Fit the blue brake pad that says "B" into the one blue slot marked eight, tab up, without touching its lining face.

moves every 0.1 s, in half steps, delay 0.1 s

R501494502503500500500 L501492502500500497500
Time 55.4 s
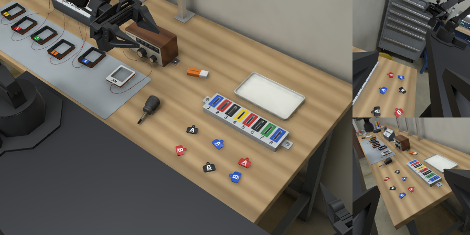C550 R553677359462526589591493541066 L467672452576521438439489421066

L506498495
L514508485500500500500
L533530464501502504500
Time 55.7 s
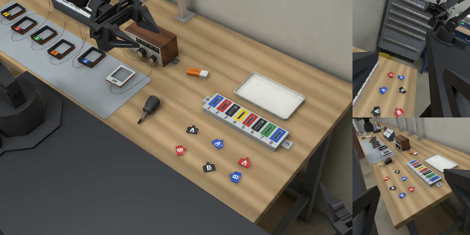C550 R553677359462526589591492541066 L467672452576521438439489421066

L553556437500502510500
L571576417502500513500
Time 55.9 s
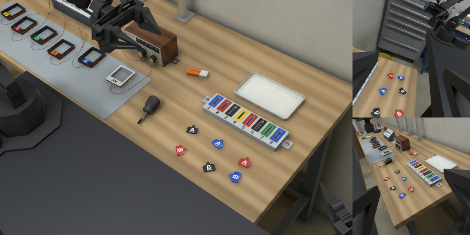C550 R553677359462526589591492541066 L469673450576521438439489422066

L579584408506498515478
L583590406513496518500
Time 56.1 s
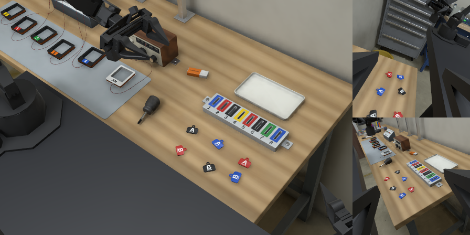C550 R553677359462526589591492541066 L474679444575524438439488422066

L580592405515494521500
L581592407520494520500
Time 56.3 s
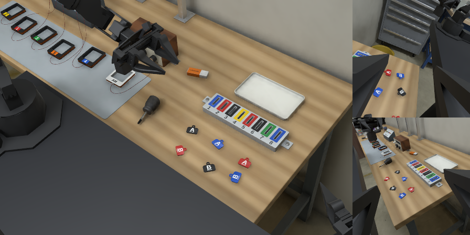C550 R553677359462526589591492541066 L480686437574529439440487421044

L582592409522492521500
L580592413527490520500
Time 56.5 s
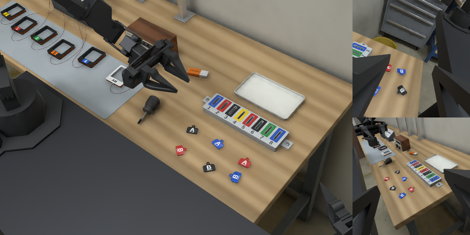C550 R553677359462526589591492541066 L486694430573536442442487419044

L577592412527490520500
L577596415530488521500
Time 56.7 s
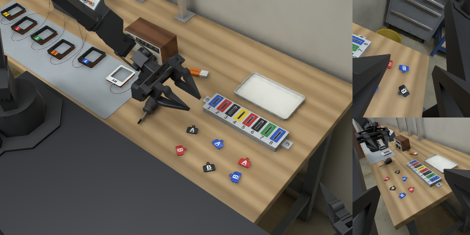C550 R553677359462526589591492541066 L492701423572544447445489417044

L580600415531486522500
L579600421528486522500
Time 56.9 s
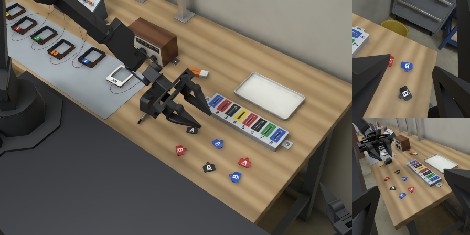C550 R553677359462526589591492541066 L497709417570553452448492415044

L572594429525486521500
L557578442520488518500
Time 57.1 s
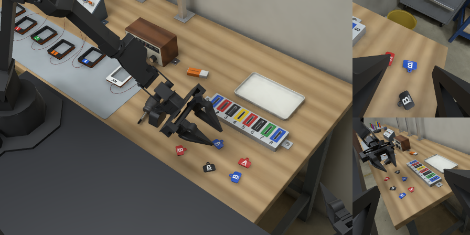C550 R553677359462526589591492541066 L503718411568561460452496412044

L541558458515490514500
L527534473510492507500
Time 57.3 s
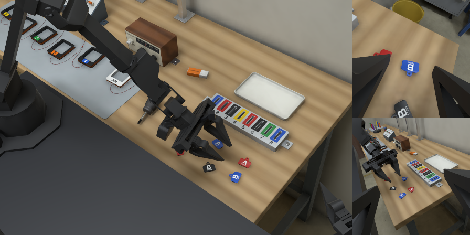C550 R553677359462526589591492541066 L508725406566567467456499410044

L519514486
hold
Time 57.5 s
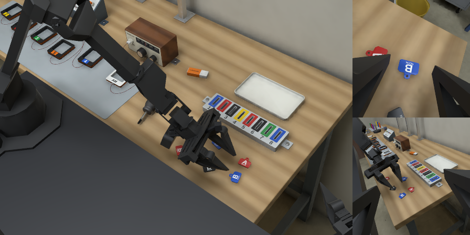C550 R553677359462526589591492541066 L509730404564571471458501409044

hold
L512492496500500497476
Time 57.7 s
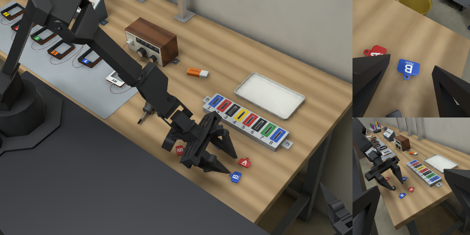C550 R553677359462526589591492541066 L510731403564572472459501409044

L512498496
L512508496501502494500
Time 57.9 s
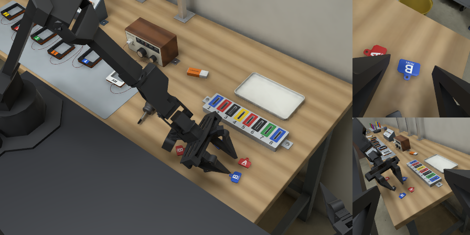C550 R553677359462526589591492541066 L510731403564572472459501409044

L511520495502502496500
L509528496500502497500
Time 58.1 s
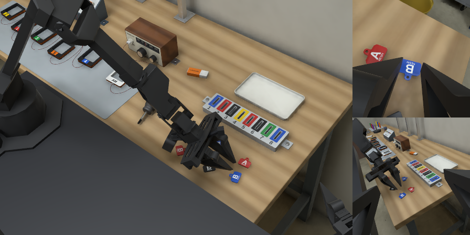C550 R553677359462526589591492541066 L510732404564572473458502409020

L509526496499502498500
L509516496499502498500
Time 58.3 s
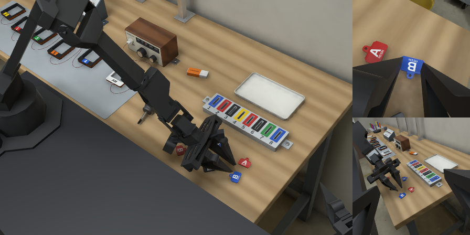C550 R553677359462526589591492541066 L510735404563573473458503409020

L512504496
hold
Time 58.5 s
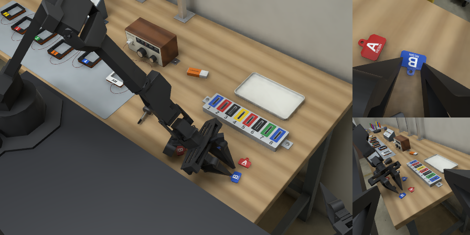C550 R553677359462526589591492541066 L509738403562573472457502410020

hold
hold
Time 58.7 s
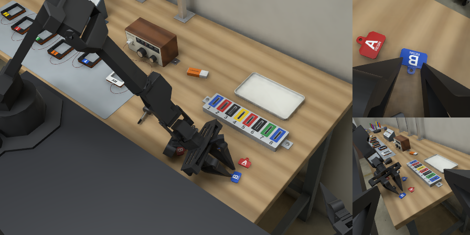C550 R553677359462526589591492541066 L509739403562573473457502410020

L510494497
L508500497498500494500
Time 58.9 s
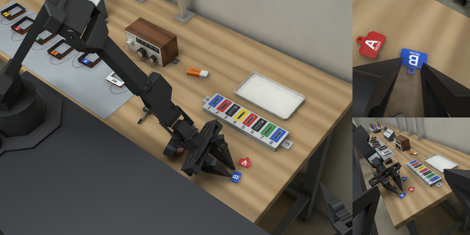C550 R553677359462526589591492541066 L509739403562573473457502410020

hold
hold
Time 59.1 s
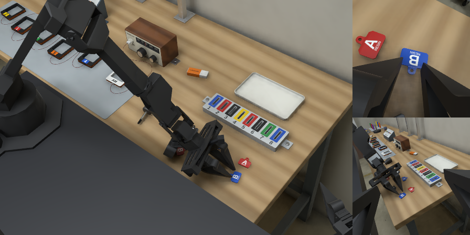C550 R553677359462526589591492541066 L510740403563573472457503410020

hold
hold
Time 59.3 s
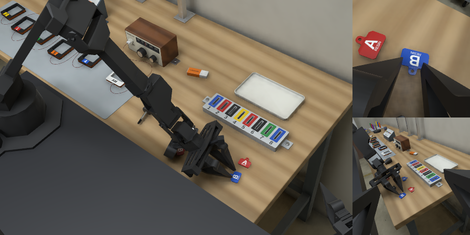C550 R553677359462526589591492541066 L510740403563572472457503410020

L505494496
L505494496499500498500
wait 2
L505494496
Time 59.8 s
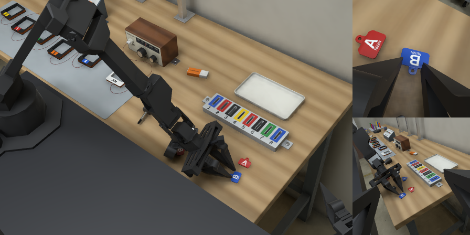C550 R553677359462526589591492541066 L510740403563572472457503410020

hold
hold
hold
L505492496
hold
hold
hold
hold
L505490496
hold
hold
hold
L506490498
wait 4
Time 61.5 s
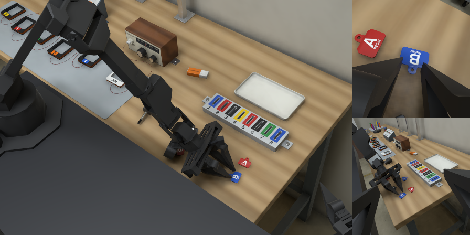C550 R553677359462526589591493541066 L510740403563573472457503410020

hold
hold
L506488498
hold
hold
L506488498500500497487
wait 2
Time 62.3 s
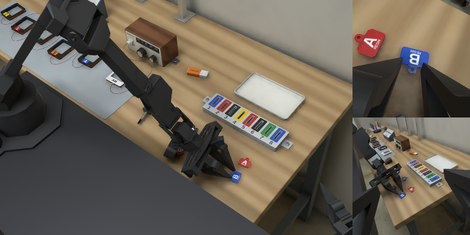C550 R553677359462526589591493541066 L510740403563573472457503410008

L506488498499500498497
hold
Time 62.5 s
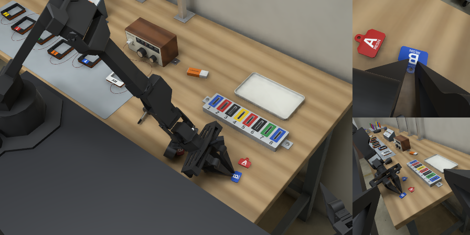C550 R553677359462526589591493541066 L510740403563573472457503410008

hold
L510474500501500494500
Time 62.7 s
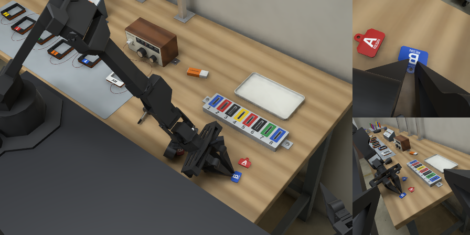C550 R553677359462526589591493541066 L509740403563573472457502410007

L516452498501502492500
L519434499500502490500
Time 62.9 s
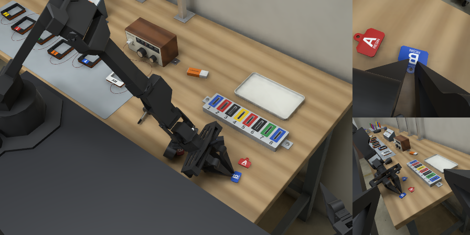C550 R553677359462526589591493541066 L509740403563573472457502410007

L519422496
L519418496499500488500
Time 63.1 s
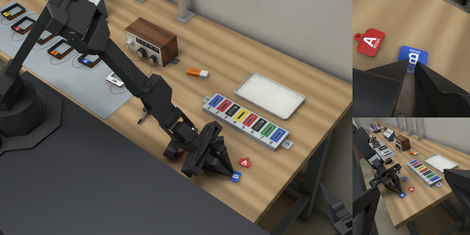C550 R553677359462526589591493541066 L509740403562573472457503410007

hold
hold
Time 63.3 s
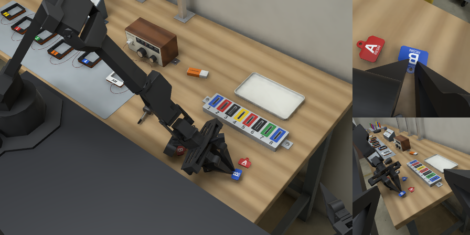C550 R553677359462526589591493541066 L510737403563573472457503410007

hold
hold
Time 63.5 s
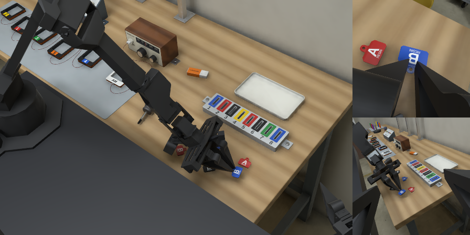C550 R553677359462526589591493541066 L510735403563572473457503410007

L517450500503508488500
L521444505510516480500
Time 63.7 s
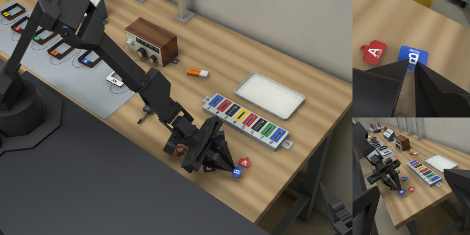C550 R553677359462526589591493541066 L510735403563573473457504410007

L533430511522532469500
L544422517532544462500
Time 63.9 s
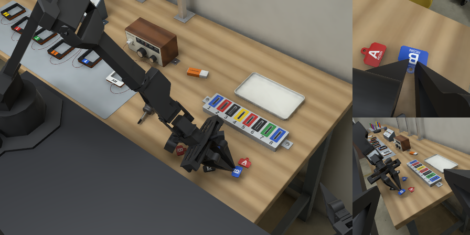C550 R553677359462526589591493541066 L510735404563572472452508413007

L545434522539554462500
L544450523544558461500
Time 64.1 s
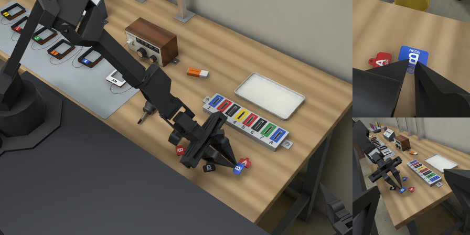C550 R553677359462526589591493541066 L511733405565570471442520421007

L543456526545560460500
L542460527546560462500
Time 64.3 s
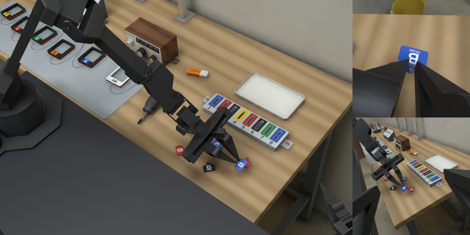C550 R553677359462526589591493541066 L514731407566569468433534435007

L541464530546558462500
L539470531546558462500
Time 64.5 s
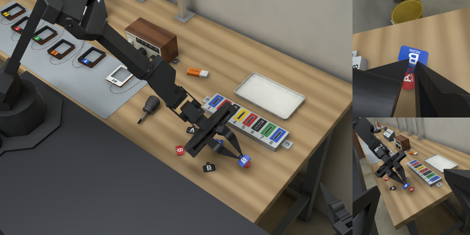C550 R553677359462526589591493541066 L516729409566567466427548452007

L539474531548558460500
L540474528548558460500
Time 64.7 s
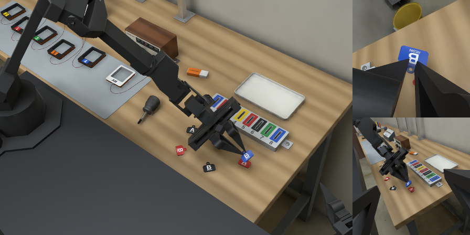C550 R553677359462526589591493541066 L518728412567565464426561471007

L542472527549556462500
L542472527549556462500
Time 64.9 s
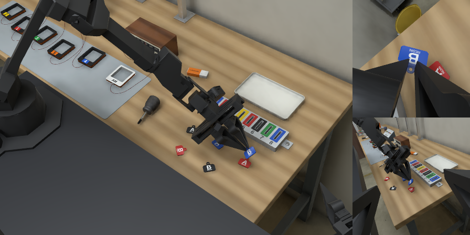C550 R553677359462526589591493541066 L521727414567563462429570492007

L540472528549556462500
L539476531549558462500
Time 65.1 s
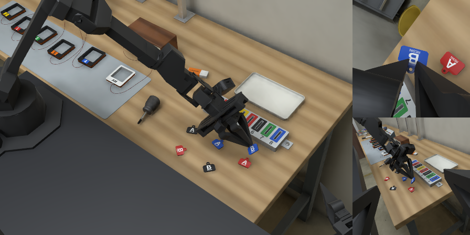C550 R553677359462526589591493541066 L523726416567562460437576513007

L539478531549556462500
L538478532551556461500
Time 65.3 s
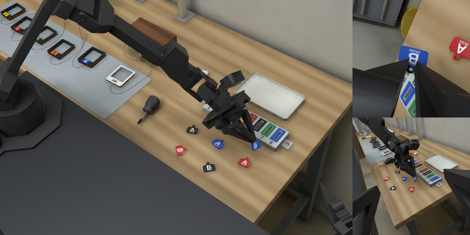C550 R553677359462526589591493541066 L525725418566562458447578533007

L537478530551556461500
L535478529551556461500
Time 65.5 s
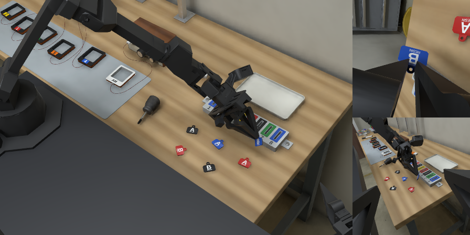C550 R553677359462526589591493541066 L527725420566562457462577551007

L535480529549556462500
L537482527549556462500
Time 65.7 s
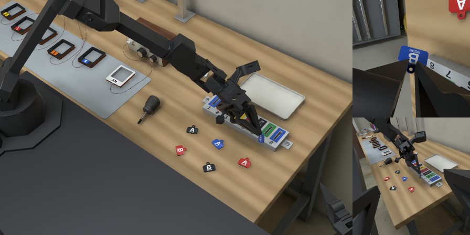C550 R553677359462526589591493541066 L529724422565562455478571566007

L535484529549556462500
L533486528551556461500
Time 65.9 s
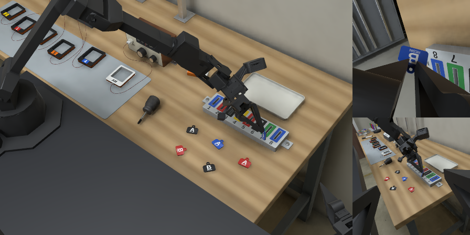C550 R553677359462526589591493541066 L532724424563562453496563578007

L532488527552558463500
L532490527550556464500
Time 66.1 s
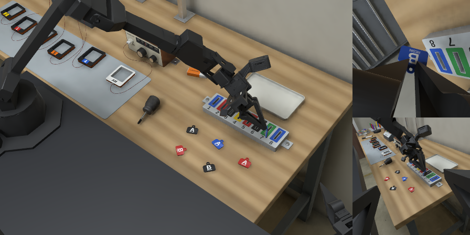C550 R553677359462526589591493541066 L533724426562562452514551585007

L530492525551558465500
L529494526550556467500
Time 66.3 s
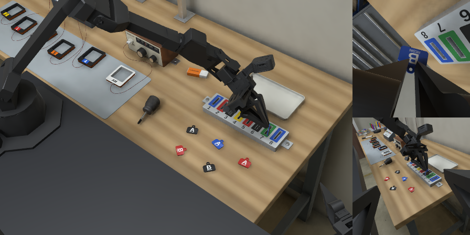C550 R553677359462526589591493541066 L535725428560564452532536587007

L526496523547554469500
L522498521542548472500
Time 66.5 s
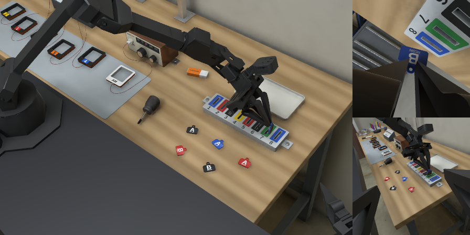C550 R553677359462526589591493541066 L537725430557566451548521585007

L519496516532538477500
L515494511523526484500
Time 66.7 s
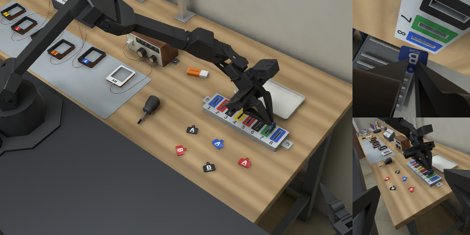C550 R553677359462526589591493541066 L538727431555568451560508580007

L513490508513516488500
L511486505
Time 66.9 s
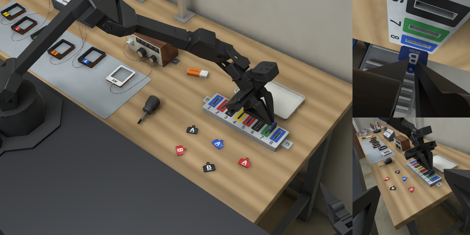C550 R553677359462526589591493541066 L538727432554569452566501575007

hold
hold
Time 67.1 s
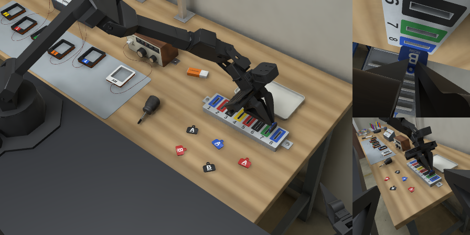C550 R553677359462526589591493541066 L538728432554569452567499574007

L516488496499498496500
L521494492
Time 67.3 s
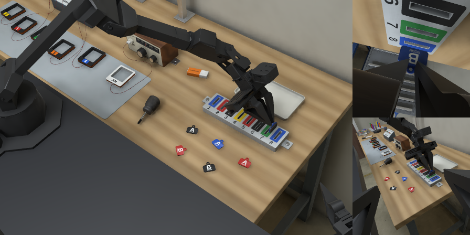C550 R553677359462526589591493541066 L538728432554569452567499574007

L525496487498496494500
L525494487
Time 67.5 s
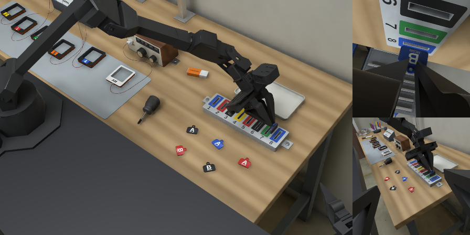C550 R553677359462526589591493541066 L539729431554569452567499574007

hold
hold
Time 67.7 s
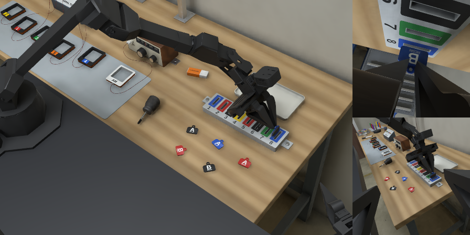C550 R553677359462526589591493541066 L540730430555568452566500575007

hold
hold
L513486501500498493500
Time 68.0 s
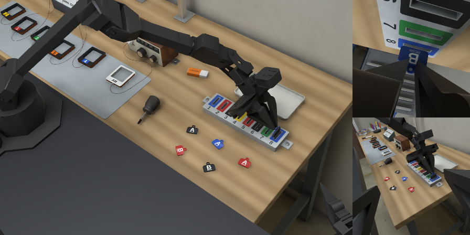C550 R553677359462526589591493541066 L540730430555568452566499575007

L514490502
L511492502
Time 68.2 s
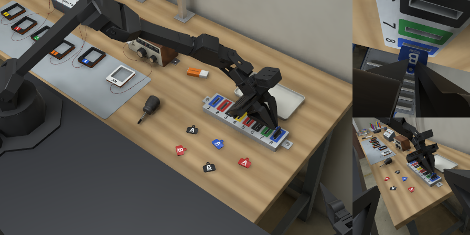C550 R553677359462526589591493541066 L540730430556568452566499575007

hold
hold
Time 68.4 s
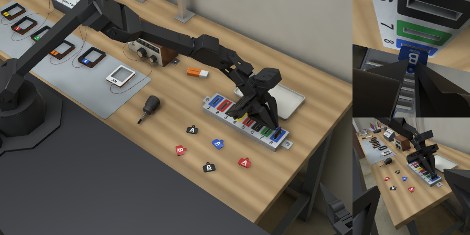C550 R553677359462526589591493541066 L541731430556567452566499575007

L508488501
hold
hold
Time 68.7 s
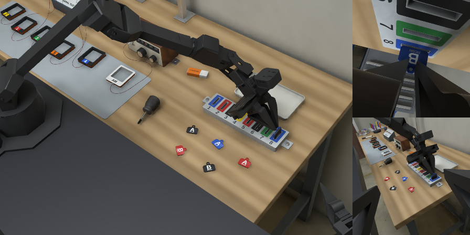C550 R553677359462526589591493541066 L541731430556567452566499575007

L508488501499498496500
hold
hold
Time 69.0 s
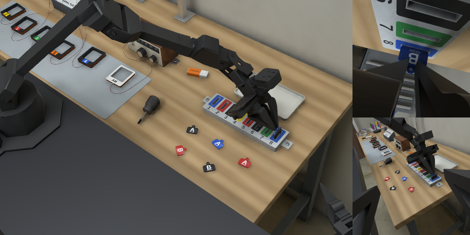C550 R553677359462526589591493541066 L541731430556567452566499575007

L507490503500498497500
hold
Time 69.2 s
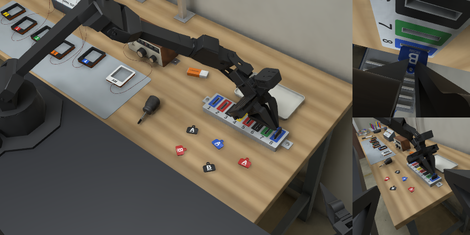C550 R553677359462526589591493541066 L541731430557567452566498575007

hold
L506496501
L506502501499498498500
hold
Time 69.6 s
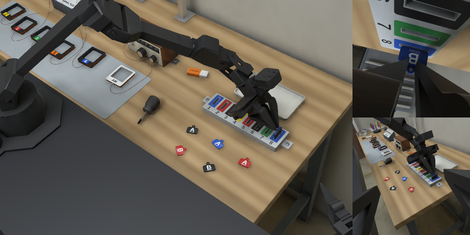C550 R553677359462526589591493541066 L541731430557567452566498575007

hold
hold
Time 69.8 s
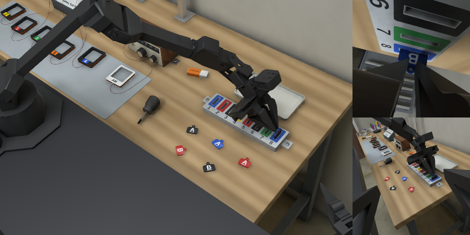C550 R553677359462526589591493541066 L541732430557567452565499576007

hold
L510494503
L510498503502500496500
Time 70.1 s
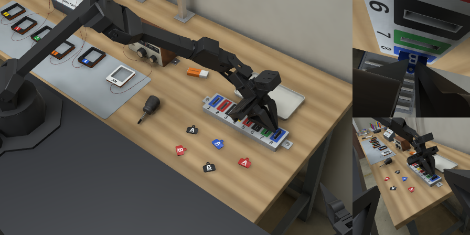C550 R553677359462526589591493541066 L541733430557567452565499576007

L510500503
L510498503503500493500
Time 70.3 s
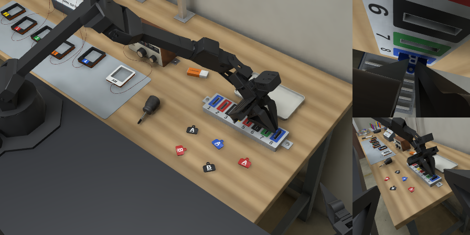C550 R553677359462526589591493541066 L541734430556567452565499576007

hold
hold
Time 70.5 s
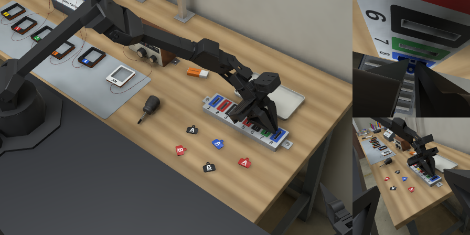C550 R553677359462526589591493541066 L541734430557567452566499576007

hold
hold
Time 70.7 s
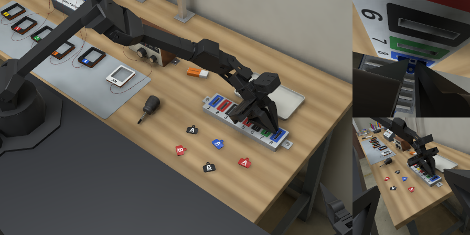C550 R553677359462526589591493541066 L541734430557567452566497575007

L513468501501500494500
hold
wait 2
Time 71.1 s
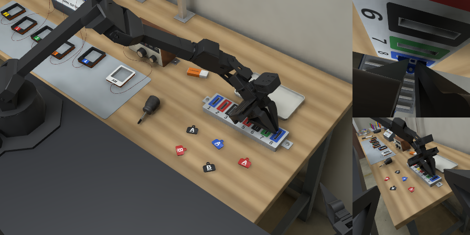C550 R553677359462526589591493541066 L541734430557567452566498576007

L513468501500500493515
hold
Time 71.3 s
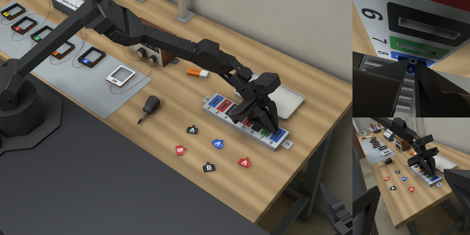C550 R553677359462526589591493541066 L541734430557567452566498576007

hold
L511468502
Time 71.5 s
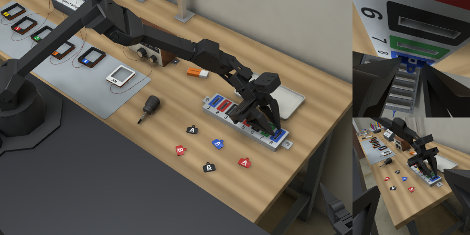C550 R553677359462526589591493541066 L541734430558566452566497575022

L511468502501500494500
L510452503
L508430504503502493500
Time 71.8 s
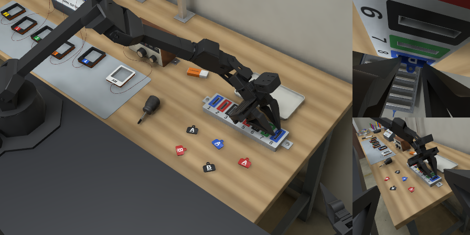C550 R553677359462526589591493541066 L541734430557566452566497575022

L503406510503502490500
L497378517
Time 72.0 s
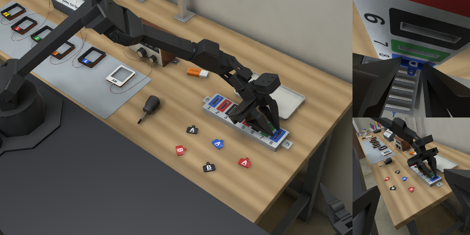C550 R553677359462526589591493541066 L540735430556568452566498575022

L489356525
L479348530
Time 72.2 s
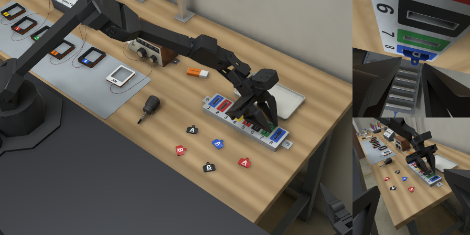C550 R553677359462526589591493541066 L539730431556568452567497575022

L476356532
L479372532
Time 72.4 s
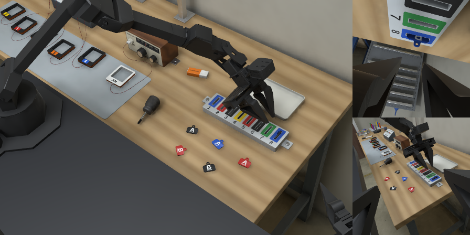C550 R553677359462526589591493541066 L536723433556567452566497575022

L487396527
hold
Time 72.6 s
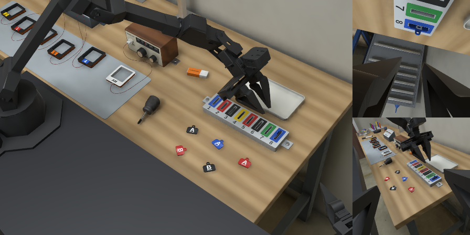C550 R553677359462526589591493541066 L534717435557567452566497575022

hold
hold
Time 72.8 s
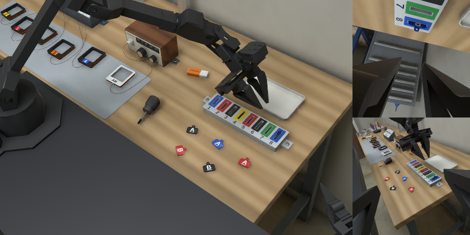C550 R553677359462526589591493541066 L533715436557567452566497575022

hold
hold
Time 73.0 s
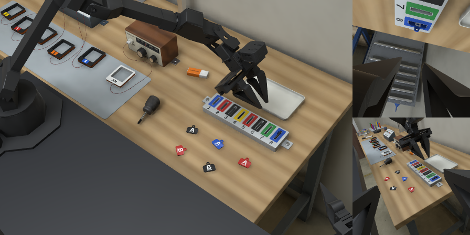C550 R553677359462526589591493541066 L533715436557567452566497575022

hold
hold
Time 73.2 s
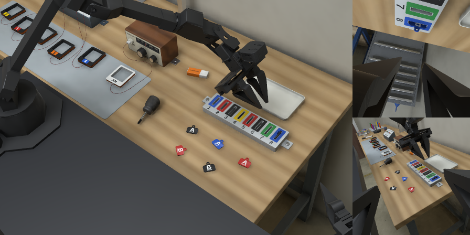C550 R553677359462526589591493541066 L533715436557567452566497575022

hold
hold
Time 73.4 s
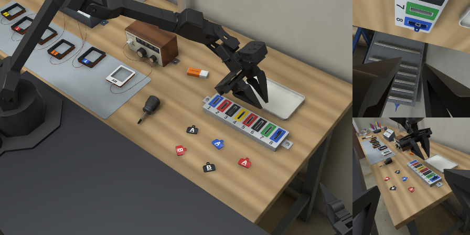C550 R553677359462526589591493541066 L533715436557567452566497575022

hold
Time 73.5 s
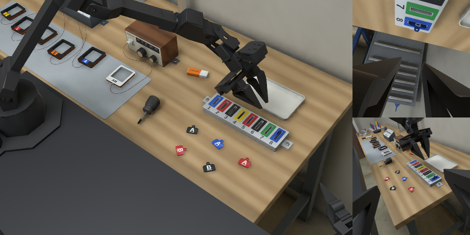C550 R553677359462526589591493541066 L533715436557567452566497575022

hold
hold
hold
hold
hold
hold
hold
hold
hold
hold
L510442503
done
